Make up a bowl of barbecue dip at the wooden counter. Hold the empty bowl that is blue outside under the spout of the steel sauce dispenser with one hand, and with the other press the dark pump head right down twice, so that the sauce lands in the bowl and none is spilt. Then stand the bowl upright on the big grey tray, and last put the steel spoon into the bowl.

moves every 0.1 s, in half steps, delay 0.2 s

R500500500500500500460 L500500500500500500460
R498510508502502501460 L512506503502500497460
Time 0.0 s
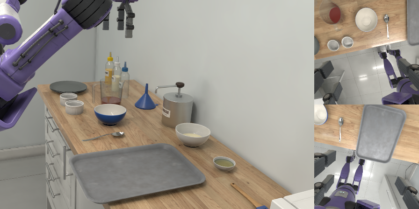C519 R475548554500600500545500411128e461519477 L429552646500600500545500411128e355530652

R492524521504506500460 L529514505504500493460e513510505
R490544538506510501500 L553524508507502488500e525520512
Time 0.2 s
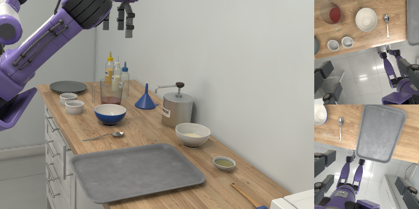C519 R475548554500600500544500410128e461519477 L430552646500600500545500411128e355530652

R485562554509514501460e520518514 L576534512511502481460e530520513
R483572564511516502467e527526518 L592542516511502477460e525514508
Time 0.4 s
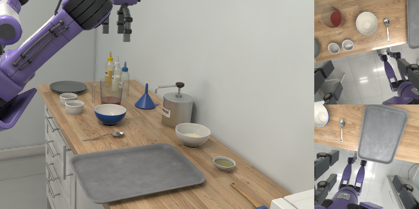C519 R474551557500600502542502409112e462520477 L434554646504600502545500411122e356531652

R480578567512518503500e528526523 L598544518512502475460e526510503
R478578570513520501500e531532527 L598544518513502473460e526508503
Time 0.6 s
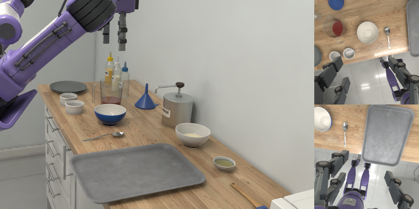C519 R472559563500600505537505407088e464521479 L443558648511599506544501410088e360533654

R478580570513520501500 L599544516515502474460e527510502
R478582570512518503500 L601546517515502474460e530510501
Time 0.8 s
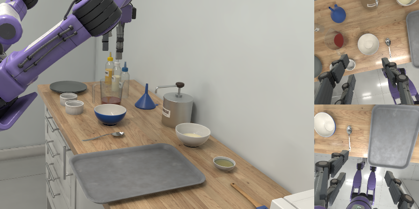C519 R470567571500600509530509405087e466524482 L453563650520597511543501410061e363534654

R479582571514518504500 L601544517513504473469
R479582571515520502500 L600544519513504473500
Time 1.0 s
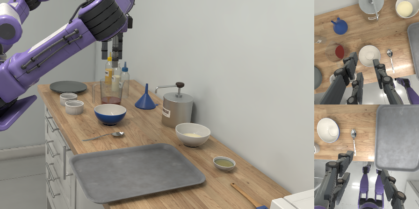C519 R467576578500599514522513403069e469527485 L464568652528595516543502410025e366535654

R478582570513520501500 L601544517513502473500
R478580570513518501500e509514549 L601544517514502471500e538514499
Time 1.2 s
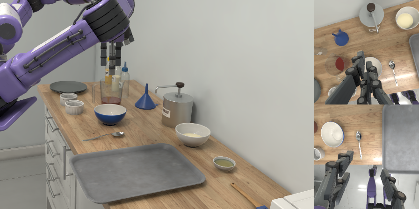C519 R465585586501598518515518403069e471529490 L475573654537591520542503409000e370536654

R479580571513518501500e507514552 L601544517514502471500e539514497
R479580571515520502500e505516556 L599542516514502471500e544520496
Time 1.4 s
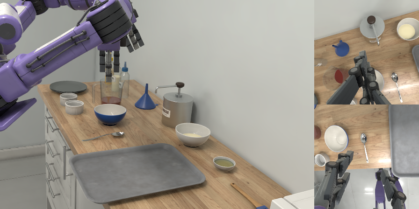C519 R462594593502597522508522403069e473531495 L486578656545586524541504409000e375538654

R479582571515520502500 L599544516513504473500e550522494
R479580571513520501500 L598544518515504474500
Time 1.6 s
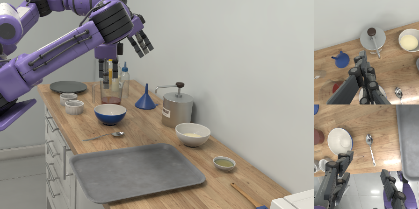C519 R460603601503596527501527404069e473532501 L497582658554579528541504409000e380540654

R479578571513518501500 L597540517515502474500
R481582568513518501500 L584538514511502477500
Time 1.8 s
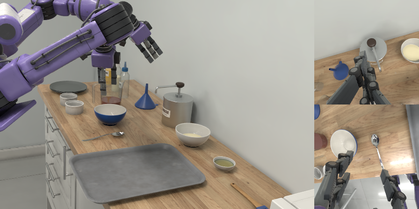C519 R458612609505595531494531405069e473534508 L508587659561573531540505409000e385542653

R485580565512516500500 L572530512509502480500
R488572556509512501500 L552522510507502483500
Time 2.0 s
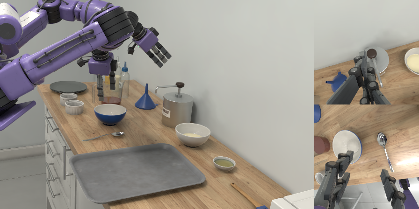C519 R455620616506594534487535407069e473537516 L518592661567566534540507409000e392546652

R494564543507508500500 L538514506507502488500
R499550530505504499500e495524536 L521506503505500491500
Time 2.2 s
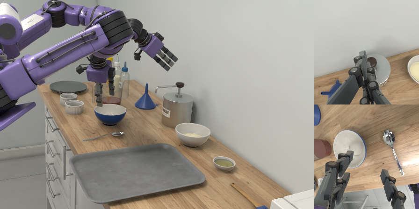C519 R453629623508593537482538409069e472540524 L525595662571560536540507409000e397549651

R502536520e495514525 L509502501e505498496
R503520511503502499500
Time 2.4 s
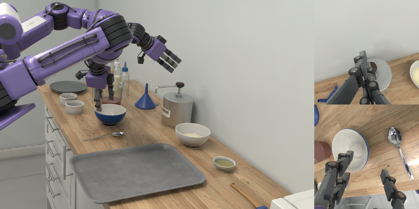C519 R453636627509592539479540410069e472544529 L529596663574557537540507408000e399551651

hold
hold
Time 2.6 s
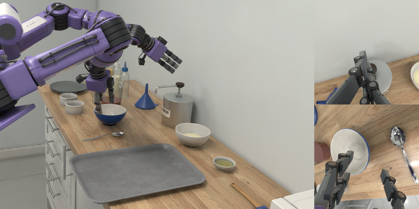C519 R453639629509592539479540411069e471546532 L529596663574556537540507409000e400552650

hold
hold
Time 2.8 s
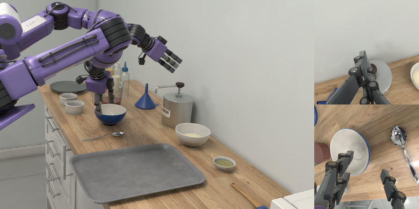C519 R453639629510591540479541411069e471546533 L529596663574556537540507409000e400551650

hold
hold
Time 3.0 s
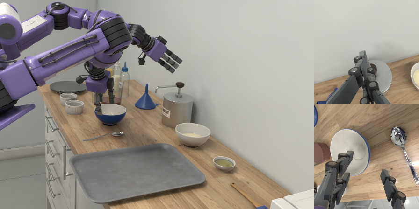C519 R453639629510591540479541411069e471546533 L529597663574556537540507409000e400551650

hold
R501512505
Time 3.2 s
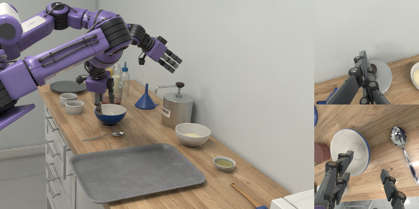C519 R453639629510591540479541411069e471546533 L529597663574556537540507409000e400551650

R505528512
R506542517
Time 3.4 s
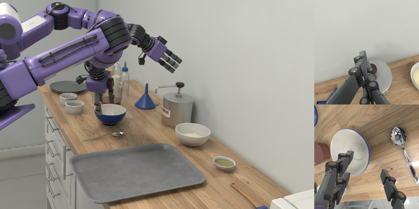C519 R453639629510591540479541411069e471546533 L529596663574556537540507409000e400551650

R507548520
R506548517
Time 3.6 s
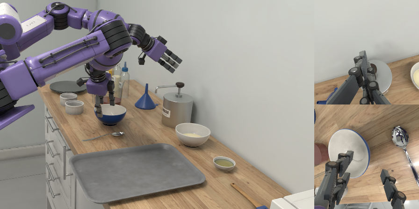C519 R454643631510591540479541411069e472548534 L529596663574556537540507409000e400551650

R504540516
R505530512
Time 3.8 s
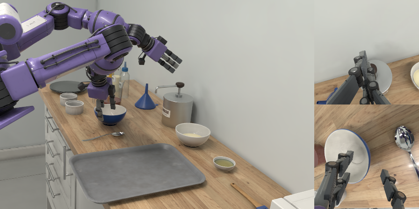C519 R455649633510591540479541411069e472552537 L529597663574556537540507409000e400551650

R502522508
hold
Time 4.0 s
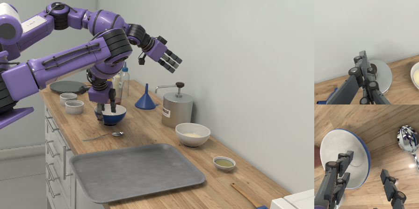C519 R455653635510591540479541411069e472556539 L529597663574556537540507409000e400551650

R501502503
hold
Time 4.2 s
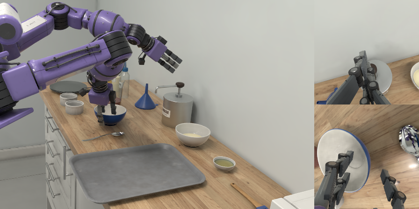C519 R455655636510591540479541411069e472558541 L529596663574556537540507409000e400551650

hold
hold
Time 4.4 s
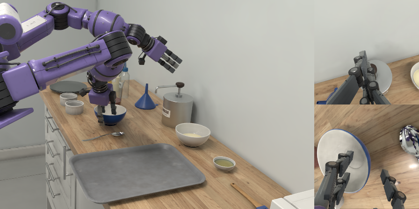C519 R455655636510591540479541411069e472558541 L529596663574556537540507409000e400551650

hold
R500500500500500500460
R500500500500500500460
R500500500500500500460
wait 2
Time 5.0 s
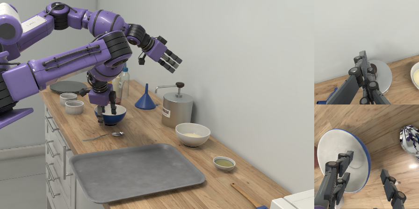C519 R455655636510591540479541411069e472558541 L529597663574556537540507409000e400551650

R500500500500500500460
R500500500500500500460
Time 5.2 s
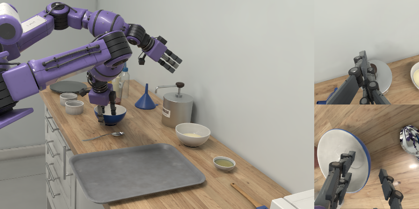C519 R455655636510591540479541411054e472558541 L529597663574556537540507409000e400551650

R500500500500500500474
hold
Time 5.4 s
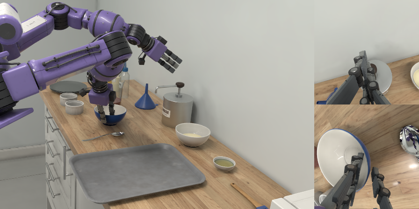C519 R455655636510591540479541411022e472558541 L529597663574556537540507409000e400551650

hold
hold
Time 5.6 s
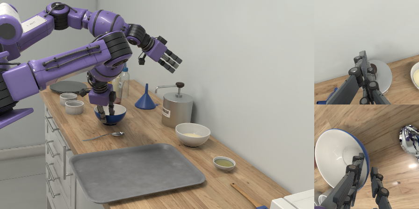C519 R455655636510592539479540411021e472558541 L529597663574556537540507409000e400551650

R500496500
R500494500
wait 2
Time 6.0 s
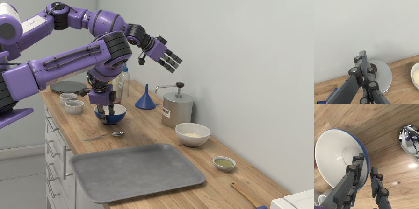C519 R455655636510592539479540411021e471558541 L529597663574556537540507409000e400551650

hold
hold
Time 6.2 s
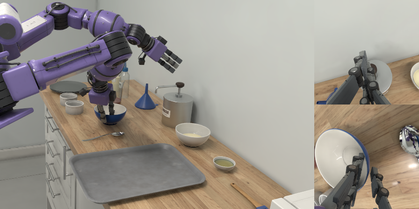C519 R455655636510592539479540411021e471558541 L529597663574556537540507409000e400551650

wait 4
R512482500 L505502503
R527464497 L510506506
R551456495e513486470 L516510509
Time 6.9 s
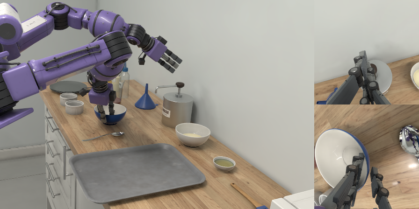C519 R455655636509592539479540411021e471558541 L529597663574556537540507409000e400551650

R574460492e517494466 L521512512
R588472491e521504464 L522516513
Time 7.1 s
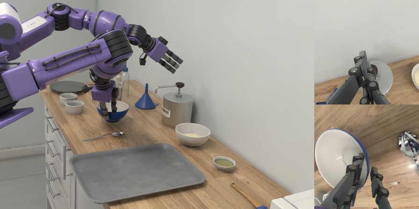C519 R459650635509592539479540411021e472557539 L531597664574556537540507409000e401552650

R595484492 L522518513
R596492491 L521522512
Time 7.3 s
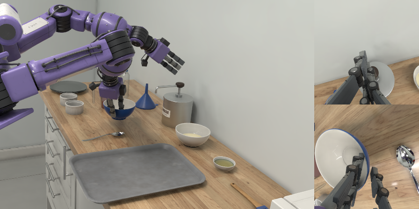C519 R468646635509592539479540411021e474556535 L533599666574556537540507409000e403553649

R593492491 L517518510
R582490494 L513516505
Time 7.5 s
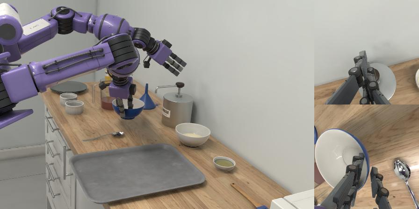C519 R478645634509592539479540411021e477558532 L535601667574556537540507409000e405555648

R569492494 L509514505
R549494496 L507510504
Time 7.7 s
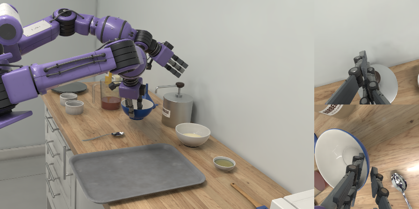C519 R488645633509592539479540411021e479561529 L537603668574556537540507409000e407557648

R533496498 L505508503
R517498498
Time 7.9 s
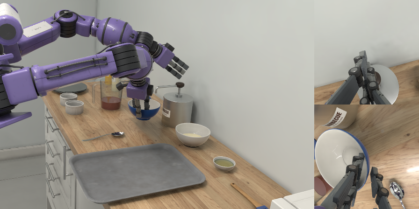C519 R495644632509592539479540411021e480564528 L538605669574556537540507409000e409558647

hold
hold
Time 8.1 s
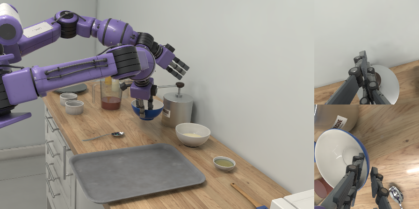C519 R498644632509592539478540411021e480565528 L539606669574556537540507409000e409559647

hold
hold
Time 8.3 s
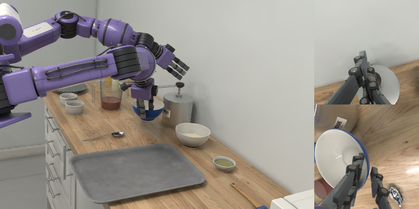C519 R498644632509592539479540411021e481565527 L539606669574556537540507409000e409559647

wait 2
R500500500503500499500
hold
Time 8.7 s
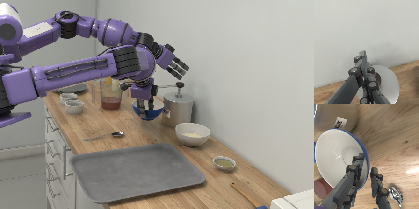C519 R498644632510592539479540411021e481565527 L539606669574556537540507409000e409559647

hold
hold
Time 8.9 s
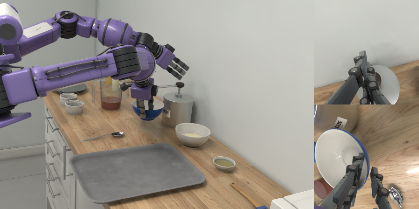C519 R498644632510591539479541411021e481565527 L539605669574556537540507409000e409559647

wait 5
L498514499
L498528499
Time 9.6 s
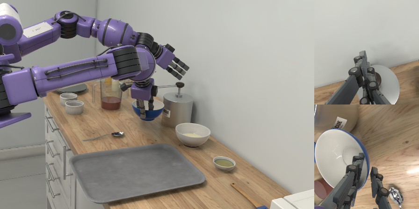C519 R498644632510591539479541411021e481565527 L539606669574556537540507409000e409559647

L500536500e507510500
L501534498
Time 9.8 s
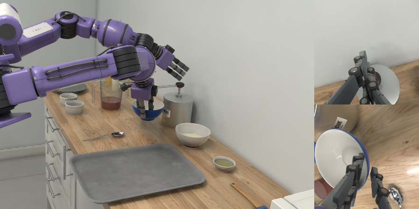C519 R498644632510591540479541411021e481565527 L539608669574556537540507409000e409559647

R500498500 L501540498
L500546500
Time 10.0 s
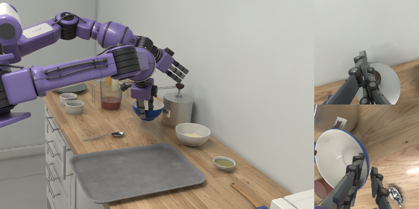C519 R498644632510591540479541411021e481565527 L538610669574555537540507409000e410560647

L500544500
L500542500
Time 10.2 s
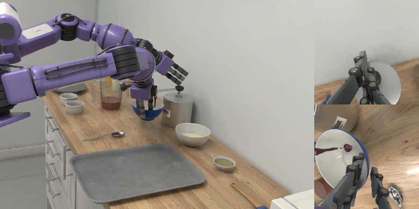C519 R498644632510591540479541411021e481565527 L538613669575555537540507409000e410562647

L500534500
hold
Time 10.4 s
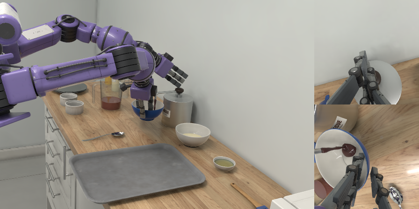C519 R498644632510591539479541411021e481565527 L538615669575555537540507409000e410563648

hold
L502534501
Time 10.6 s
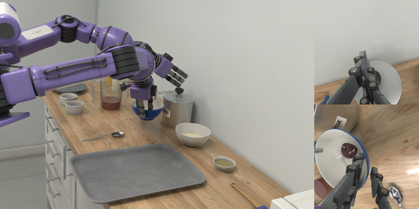C519 R498644632510591540479541411021e481565527 L538615669575554538540507409000e410564648

hold
hold
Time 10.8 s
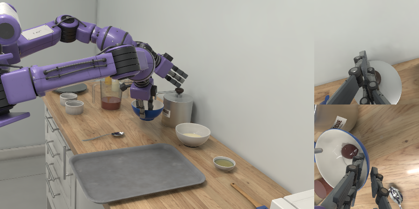C519 R498644632510591540479541411021e481565527 L538615669575554538540507409000e410564648

hold
hold
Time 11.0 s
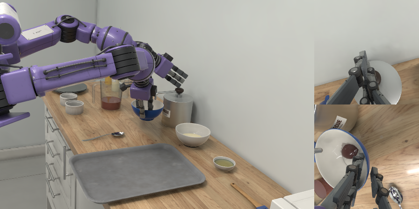C519 R498644632510591540479541411021e481565527 L538615669575554538540507409000e410564648

hold
L502518501
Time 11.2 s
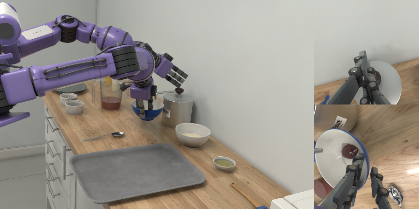C519 R498644632510591540479541411021e481565527 L538615669575554538540507409000e410564648

L502498501
L502476501e500480496
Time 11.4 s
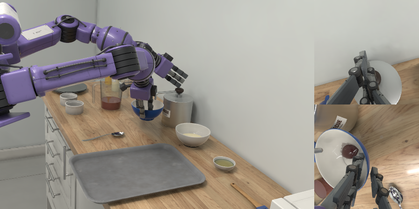C519 R498644632510591540479541411021e481565527 L538615669575554538540507409000e410564648

L500460500
L500464500
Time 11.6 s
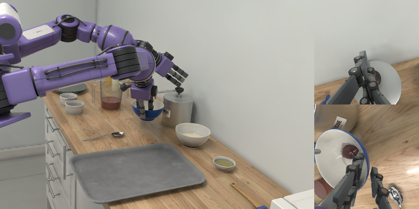C519 R498644632510591539479541411021e481565527 L539613669574555537540507409000e410563648

L500472500
L500484500
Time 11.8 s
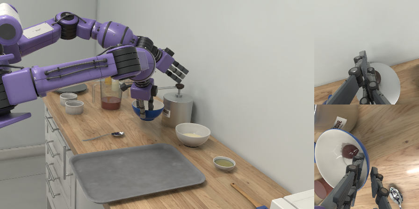C519 R498644632510591539479541411021e481565527 L538609669574556537540507409000e410560647

hold
L500500500
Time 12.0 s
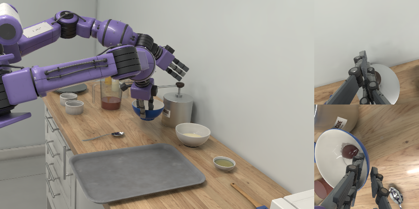C519 R498644632510591539479541411021e481565527 L539606669574556537540507409000e409559647

hold
hold
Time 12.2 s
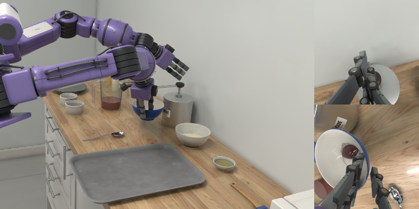C519 R498644632510591539479541411021e481565527 L538606669574556537540507409000e409559647

hold
hold
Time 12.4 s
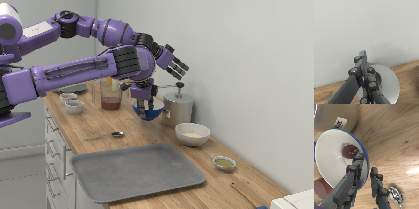C519 R498644632510591539479541411021e481565527 L539606669574556537540507409000e409559647

hold
L500514500
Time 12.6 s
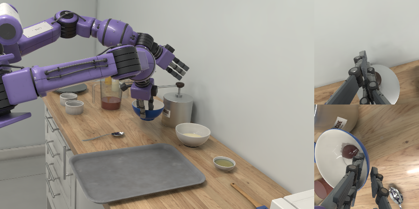C519 R498644632510591539479541411021e481565527 L539606669574556537540507409000e409559647

L500528500
L500534500
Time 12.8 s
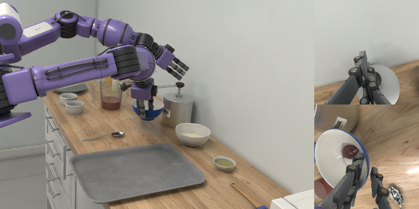C519 R498644632510591539479541411021e481565527 L539606669574556537540507409000e409559647

L500534500
L500540500
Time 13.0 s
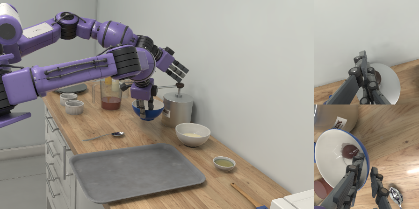C519 R498644632510591539479541411021e481565527 L539609669574556537540507409000e410560647

L500544500e505510499
L500544500e506508497
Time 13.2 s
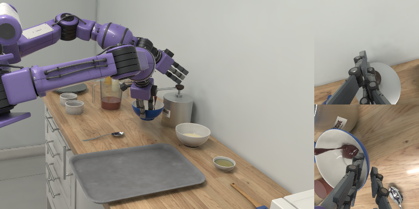C519 R498644632510591540479541411021e481565527 L538612669575555537540507409000e410561648

L501542498e507516500
L500536500
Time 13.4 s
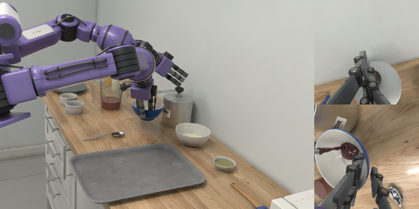C519 R498644632510591539479541411021e481565527 L538615669575555537540507409000e410562648

hold
hold
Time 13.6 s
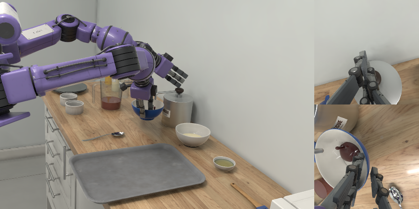C519 R498644632510591540479541411021e481565527 L538615669575554538540507409000e410563648

hold
hold
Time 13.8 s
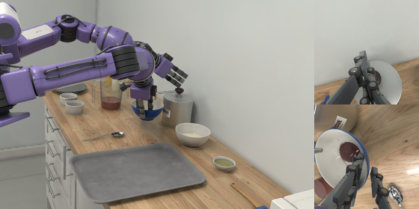C519 R498644632510591540479541411021e481565527 L538615669575554538540507409000e410563648

hold
hold
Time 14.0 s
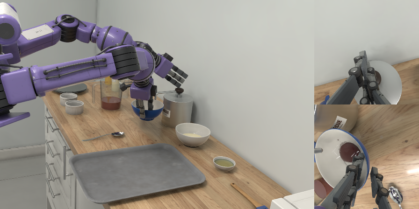C519 R498644632510591540479541411021e481565527 L538615669575554538540507409000e410563648

hold
hold
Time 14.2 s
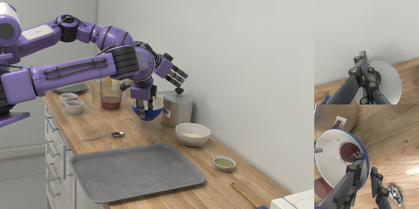C519 R498644632510591540479541411021e481565527 L538615669575554538540507409000e410563648

hold
hold
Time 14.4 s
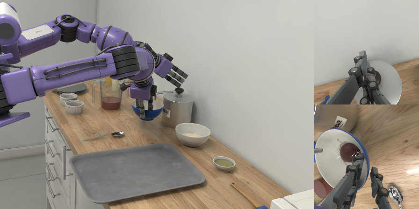C519 R498644632510591540479541411021e481565527 L538615669575554538540507409000e410563648

hold
L500514500
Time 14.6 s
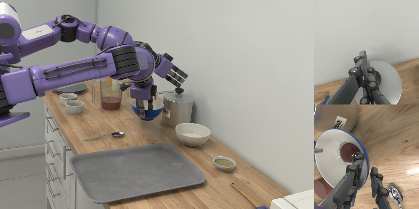C519 R498644632510591540479541411021e481565527 L538615669575554538540507409000e410563648

L500490500
L500460500
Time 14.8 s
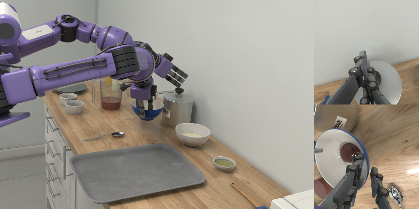C519 R498644632510591540479541411021e481565527 L538615669575554538540507409000e410563648

L495436497498500503500
L477426489496500507500e483454497
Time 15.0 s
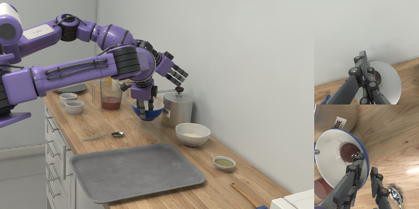C519 R498644632510591539479540411021e481565527 L539612669574555537540508409000e410562648

R498498496 L457422478493498512540
R492498482 L437430466490498517540
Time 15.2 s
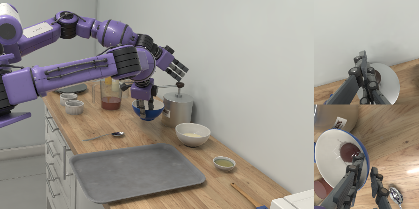C519 R498644632510591539479541411021e481565527 L537605669573557537540507409000e409559647

R488498461 L422442455488498521540
R486498436 L412464444486498524540e452454507
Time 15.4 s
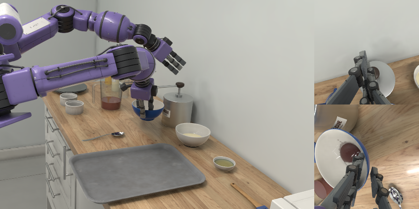C519 R498644632510591539479541411021e481565527 L532597666570562536540507409000e406553647

R484500419e513470429 L408486435485498526540e458462505
R490498406e510470418 L407504432487498527540e462472506
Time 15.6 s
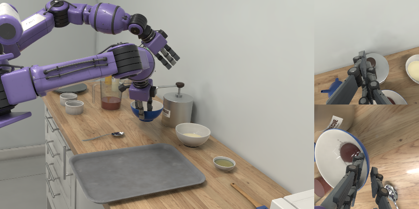C519 R497644626510591540479541411021e482563523 L523591661565568533541505409000e401548649

R495496398e509476408 L409514433487498527524e466478506
R502498393499500502500e508484403 L409518433485498526500e469482505
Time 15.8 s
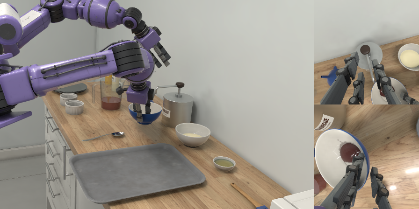C519 R495644617510591540479541411021e483560516 L513591653558576530541504409036e395544649

R505496392e502488402 L408518431485498526500e472484505
R506498390e498492400 L408520431487496527500e475488504
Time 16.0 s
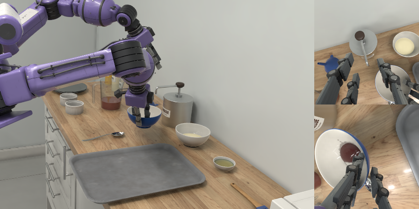C519 R495644606510591540479541411021e484557505 L504592646551582527541504409050e391541650

R508496391e491494400 L408518431488496525500e477490503
R510498390499500502500e487498400 L409528433485498526500e479494504
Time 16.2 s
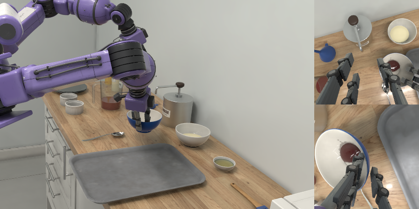C519 R496643594510591540479541411021e485555494 L494594639543587523542503409050e388540651

R510498390e479500400 L413540435485498526500e485500505
R509496392 L421554440486498524500e493504505
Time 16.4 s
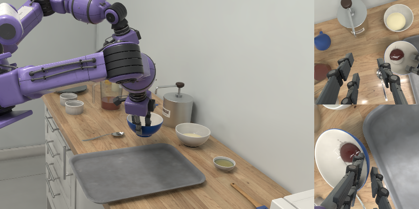C519 R497643582509591540479541411021e484554483 L484597631535592519543502410050e385538651

R508498391 L427570446489498523500
R508500391497500501500 L437582454491498520500
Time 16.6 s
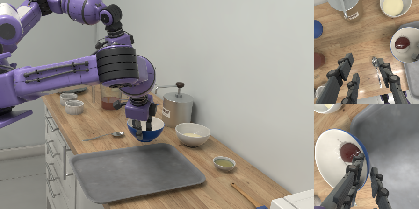C519 R498643571509592539478540411021e482554472 L475601624527595514543501410050e383538652

R506506397 L445592459490498517500
R507522416 L455598467491498516500e516526509
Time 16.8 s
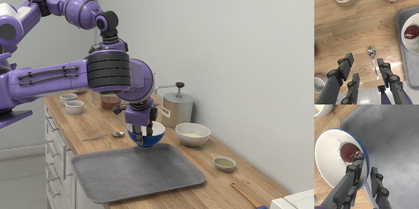C519 R498643559509592539478540411021e478555460 L468609619519598511544502410050e382539653

R507536437 L459602471491498516500e523526504
R504540461 L462600473492498514500e522528506
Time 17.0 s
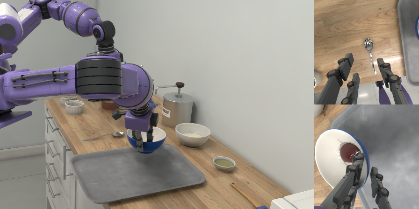C519 R499644548509592538478539411021e474556451 L462619614513599508544501410050e383542654

R499538481 L466596475493500512500e524534507
R499528495 L471580478492500509500e523532504
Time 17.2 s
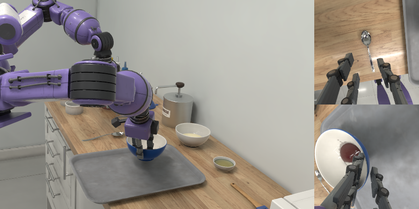C519 R500648542509592538478539410021e471558445 L458631611508600505545501411050e386545654

R499520497 L473568482495498509500e519524504
R501510498 L480548486497500505500
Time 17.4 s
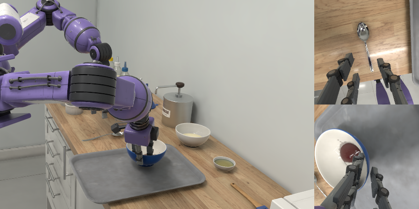C519 R500652541508592538478539410021e471560444 L454641609504600503545501411050e389548655

L487532490498500503500
L493516496
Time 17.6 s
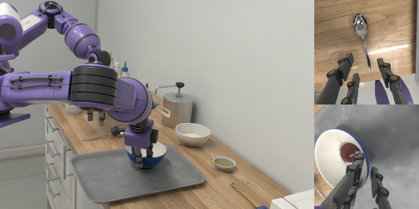C519 R500654541509592538478539410021e472560445 L452647607501600501546501411050e391551655

L498504499
hold
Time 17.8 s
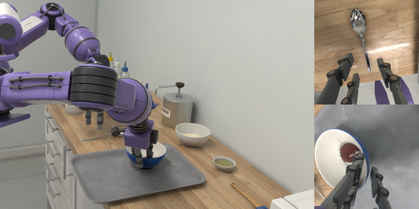C519 R500654541509592538478539411021e472560445 L451650606500600500546500411050e392553655

hold
R500502500499500502529 L499514502
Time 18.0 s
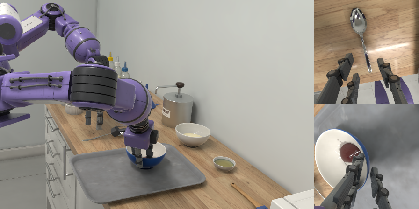C519 R500654541509592538478539411021e472560445 L451650606500600500546500411050e392553655

L499530502
L498542503
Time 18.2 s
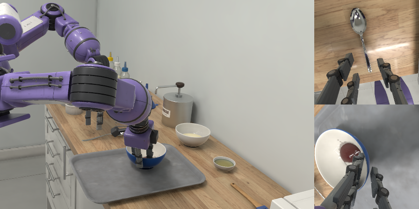C519 R500654541509592538478539411021e472560445 L451650606500600500546500411050e392553655

L499544502
L497538501
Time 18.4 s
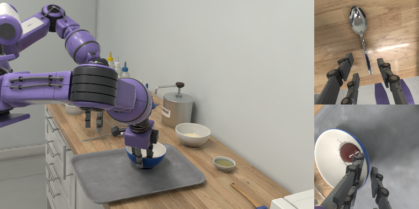C519 R500654541508592538478538410022e472560445 L450655606500600500546500411050e393555655

L497528501
L499522502e508508498
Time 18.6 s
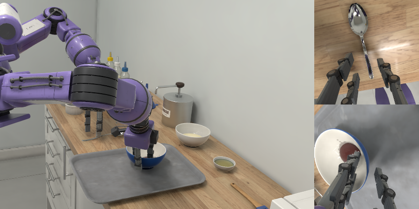C519 R500655541508592538478538410049e472560445 L450660606500600500546500411050e395557656

L500518500e505500499
L500510500
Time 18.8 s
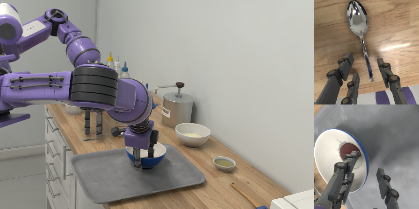C519 R500655541508592538478538410050e472560445 L450662607500600500546500411050e395559656

hold
hold
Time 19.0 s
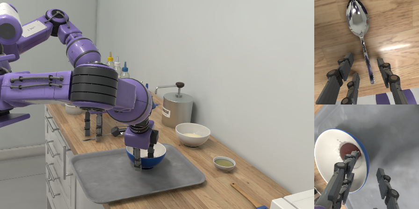C519 R500655541508592538478538410050e472560445 L450664607500600500546500411050e396559655

hold
R498482492 L500500500500500500460
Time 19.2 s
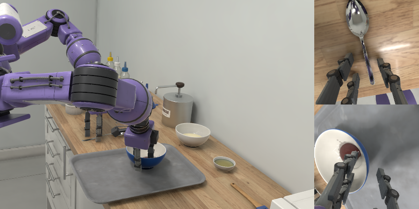C519 R500654541508592538478538410050e472560445 L450664607500600500546500411050e396559655

R497460482 L500500500500500500460
R496438470 L500500500500500500460
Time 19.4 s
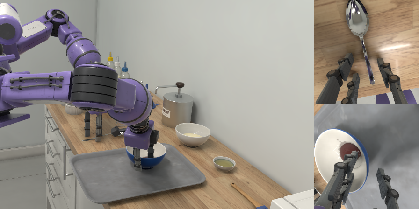C519 R500654540508592538478538410050e472560445 L450664607500600500546500411050e396559655

R497426461 L498500499500500500460
R501420450 L499500497500500500467
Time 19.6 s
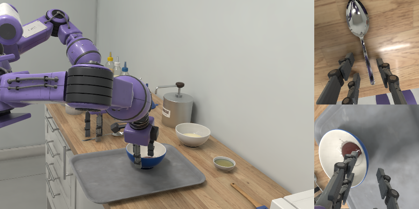C519 R499649538508592538478538410050e470560442 L450664607500600500546500411041e396559655

R506418441
R511418433 L500500500
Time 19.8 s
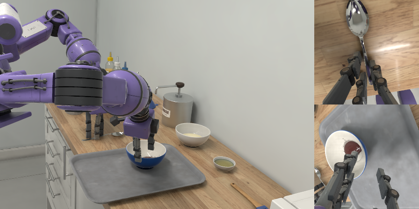C519 R499640533508592538478539410050e465559437 L450664607500600500546500411011e396559655

R516420428
R517424427
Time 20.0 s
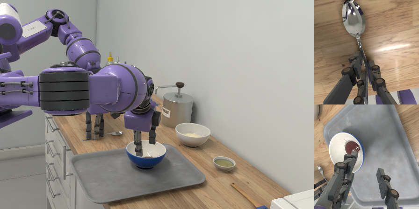C519 R500631526508592538478539410050e459559430 L450664606500600500546500411010e397559655

R518426429
R516436437
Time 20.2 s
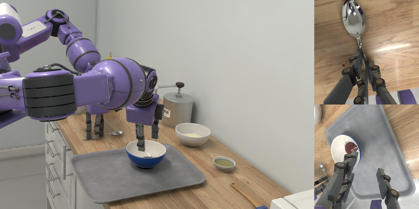C519 R502622519508592538478539411050e453559425 L450664607500600500546500411009e396559655

R512448447
R510462462498500499500
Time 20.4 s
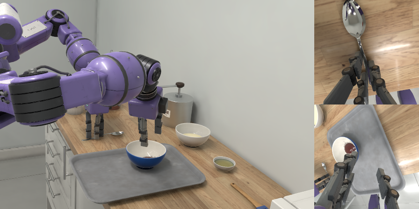C519 R504615511508592538478539411050e449560421 L450664607500600500546500411009e396559655

R508476475
R504488489
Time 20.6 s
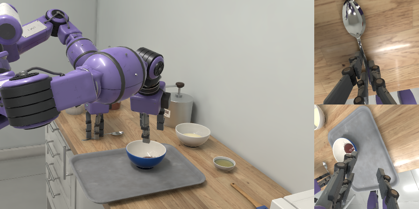C519 R505609506508592538478539411050e446561419 L450664607500600500546500411009e396559655

R502496497
hold
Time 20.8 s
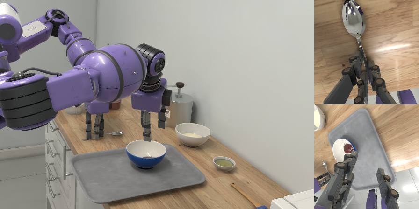C519 R505607504509592538479539410050e444561418 L450664607500600500546500411009e396559655

hold
L506480494499500502500
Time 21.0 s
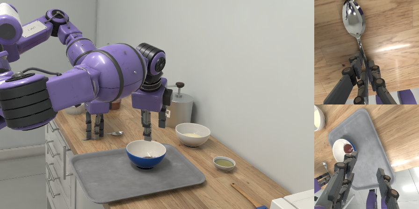C519 R505607503509592538478539410050e444561418 L450664607500600500546500411009e396559655

L510458487496498502500
L519434476495492504500
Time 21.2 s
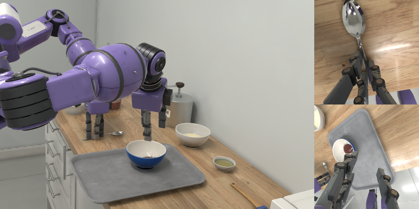C519 R505607503509592538478538410050e444561418 L450664606500600500546500411009e396559655

L525422466493488508500
L539420449490484510500e528468472
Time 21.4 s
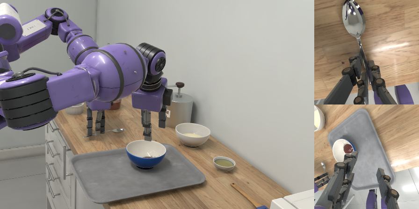C519 R505607504509592537478538410050e444561418 L451658605499600499547499412009e396558655

L549428436486480513500e542474464
L557440426482476515500e554488459
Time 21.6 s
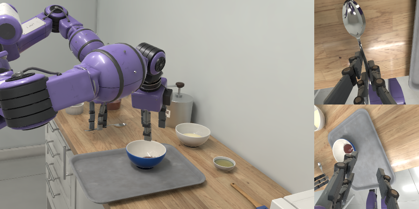C519 R505607503509592537478538410050e444561418 L455649600496600495551498414009e397555653

L558452420481474517500
L560456417479474516500
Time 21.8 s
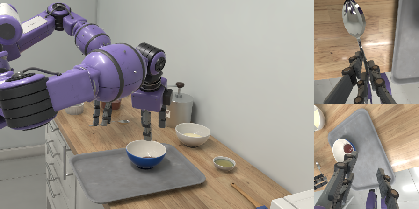C519 R505607503509592537478538410050e444561418 L460641593491599489559496419009e402552649

L560460417479472516500
L562462418479472516500e556512452
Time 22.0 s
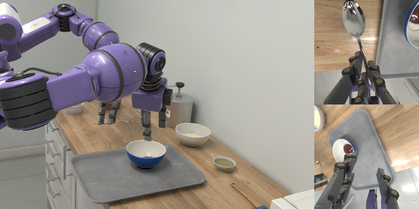C519 R505607503509592537478538410050e444561418 L467636584486597481567495426009e408552645

L562466418479472516500
L562474418480472514500
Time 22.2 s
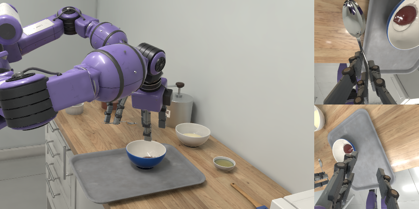C519 R505607503509592537478538410050e444561418 L474632575482594472574494434009e415553640

L562480418480472514500
L559488419479472516500
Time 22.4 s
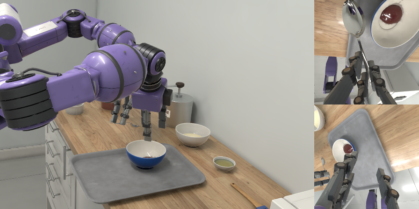C519 R505607503509592537478538410050e444561418 L480628566480591463581494442009e421555634

L557492422480474514500e545546454
L551498432484476512500e540560463
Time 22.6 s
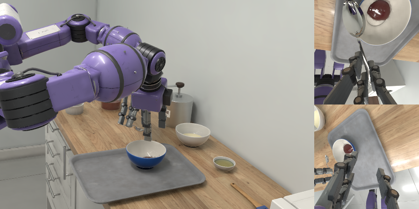C519 R505607503509592537478538410050e444561418 L487626557479586454587495451009e427558629

L543502446488480509500e529554470
L529504461490486506500
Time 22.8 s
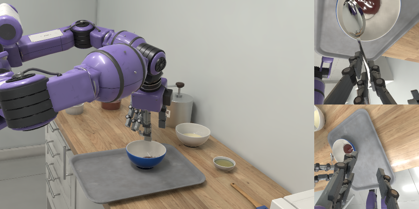C519 R505607503509592537478538410050e444561418 L493625549478581446591498460009e432563623

L520504474493490505500
L510502487e506518494
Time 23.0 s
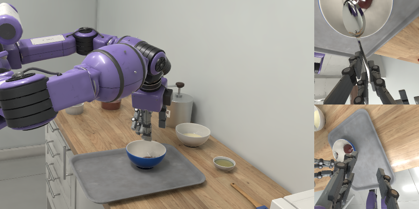C519 R506607503509592537478538410050e444561418 L497625543479578441594500466009e435569620

hold
L500502500
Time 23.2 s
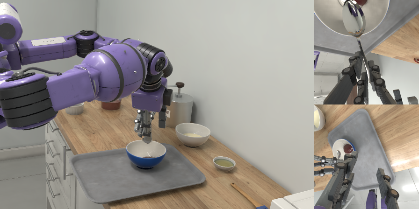C519 R505607503509592537478538410050e444561418 L499626541480576439595500469009e437572618

hold
L500504500
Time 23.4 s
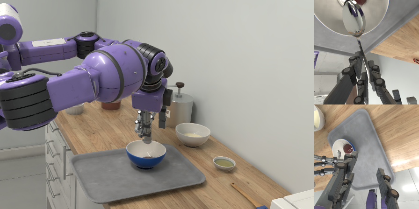C519 R505607503509592537478538410050e444561418 L499626541480576439595500469009e437573618

L500520500
L500538500
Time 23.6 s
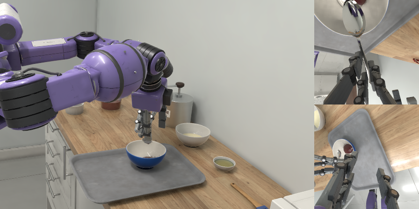C519 R505607503509592537478538410050e444561418 L499626541480577439595500469009e437573617

L500552500
L500558500
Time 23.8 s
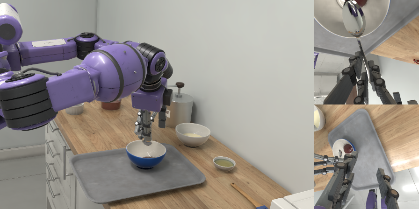C519 R505607503509592537478538410050e444561418 L499629541480577439595500469009e437574617

L500552500
L499538502
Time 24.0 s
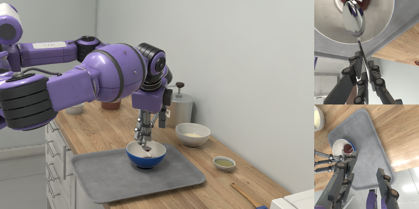C519 R505607503509592537478538410050e444561418 L499635541480577439595500469009e438577618

L500528500e497508501
L500522500
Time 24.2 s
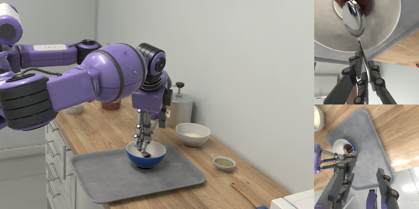C519 R505607503509592537478538410050e444561418 L499640541480576439595500469009e438581618

L500512500
hold
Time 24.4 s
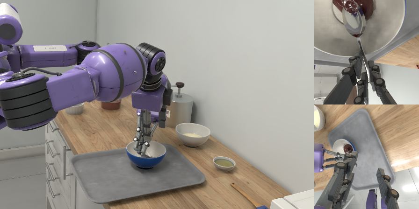C519 R505607504509592537478538410050e444561418 L499643541480576439595500469009e438582618

hold
hold
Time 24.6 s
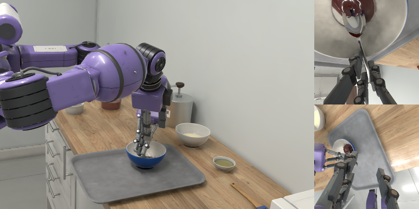C519 R505607503509592537478538410050e444561418 L499644541480577439595500469009e438583617

hold
L500500500500500500518
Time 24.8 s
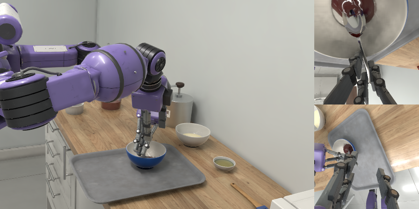C519 R505607503509592537478538410050e444561418 L499644541480577439595500469009e438583617

hold
hold
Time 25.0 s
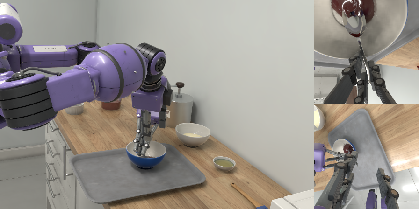C519 R505607503509592537478538410050e444561418 L499644541480577439595500469009e438583617

hold
hold
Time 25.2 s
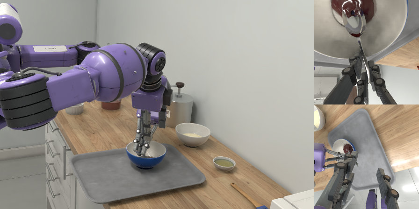C519 R505607503509592537478538410050e444561418 L499644541480577439595500469009e438583617

hold
L501496503
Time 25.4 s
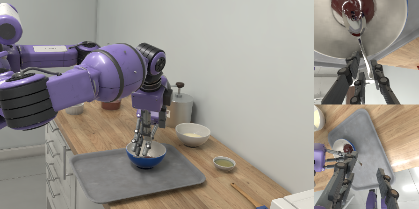C519 R505607503509592537478538410050e444561418 L499644541480577439595500469027e438583617

L503482511
L507464520500500500540
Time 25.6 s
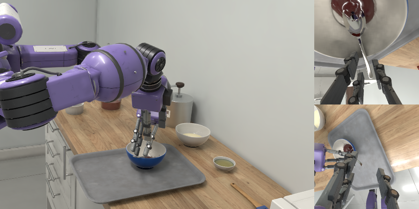C519 R505607503509592537478538410050e444561418 L499644541480577439595500469027e438583617

L502444529500500500540
L493430533500500500540
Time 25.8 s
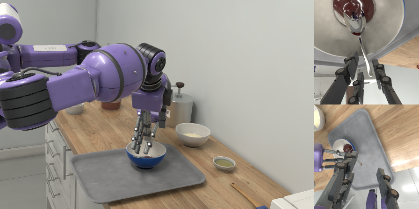C519 R505607503509592537478538410050e444561418 L500641542480577439595500469027e438582618

L475420532500500500540e473448538
L457418530500500500540e466446547
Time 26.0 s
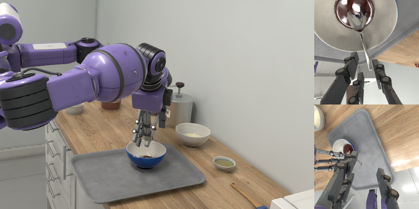C519 R506607503509592538478538410050e444561418 L500635546480577439595500469029e437580619

L447420527500500500525e460446549
L443426522
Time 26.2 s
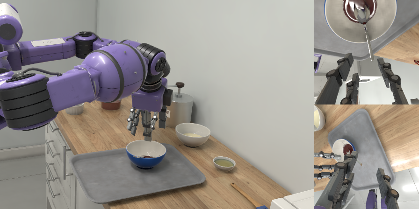C519 R506607503508592538478538410050e444561418 L496626549480577439595500469061e434574623

L451440518
L460450514
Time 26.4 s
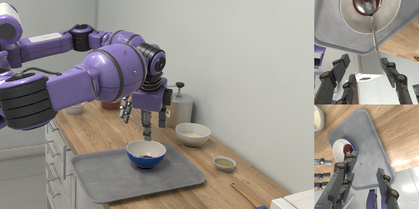C519 R505607503509592538478539410050e444561418 L490617552481577439595499469069e430568629

L472464509
L481476505
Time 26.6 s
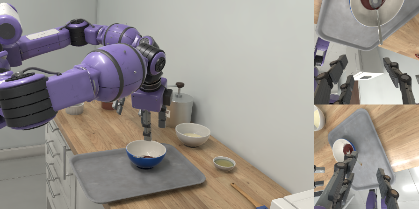C519 R505607503509592538478538410050e444561418 L485611554481577439595499470076e425564633

L491488504
hold
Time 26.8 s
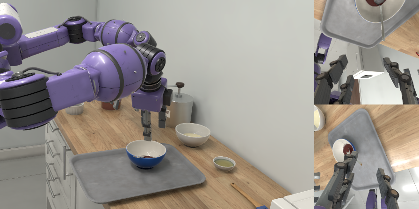C519 R505607503509592538478538410050e444561418 L482607554481577439595499469076e423562636

hold
hold
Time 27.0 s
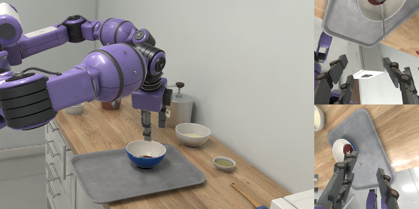C519 R505607503509592538478538410050e444561418 L482606555481577439595500469076e422561636

hold
hold
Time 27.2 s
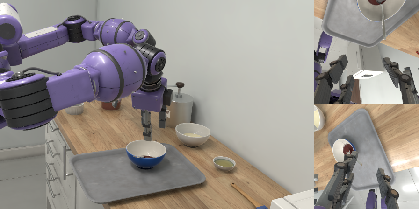C519 R505607503509592537478538410050e444561418 L482606555480577439595500469076e422561636

hold
hold
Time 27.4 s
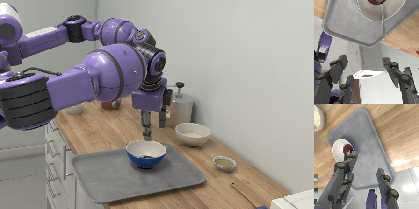C519 R505607503509592537478538410050e444561418 L482606555480577439595500469076e422561636

hold
hold
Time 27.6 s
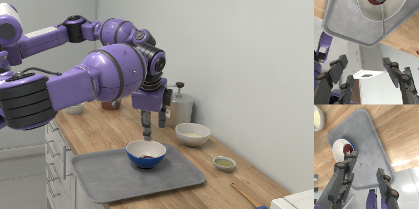C519 R505607503509592537478538410050e444561418 L482607555480577439595500469076e422561636

hold
hold
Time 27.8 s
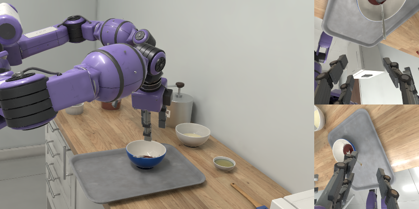C519 R505607503509592537478538410050e444561418 L482607555480577439595500469076e422561636

hold
hold
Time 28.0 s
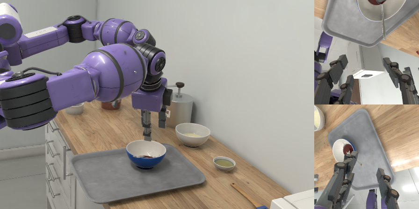C519 R505607503509592537478538410050e444561418 L482607555480577439595500469076e422561636

hold
hold
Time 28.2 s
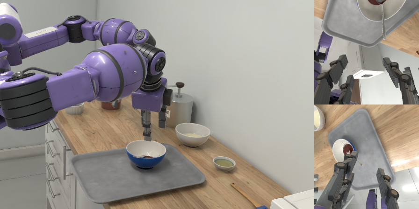C519 R505607503509592537478538410050e444561418 L482607555480577439595500469076e422561636

hold
hold
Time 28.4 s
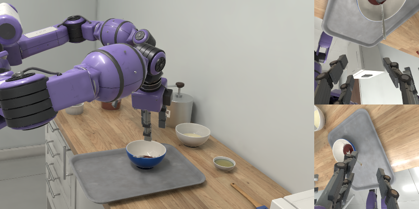C519 R505607503509592537478538410050e444561418 L482607555480577439595500469076e422561636

done
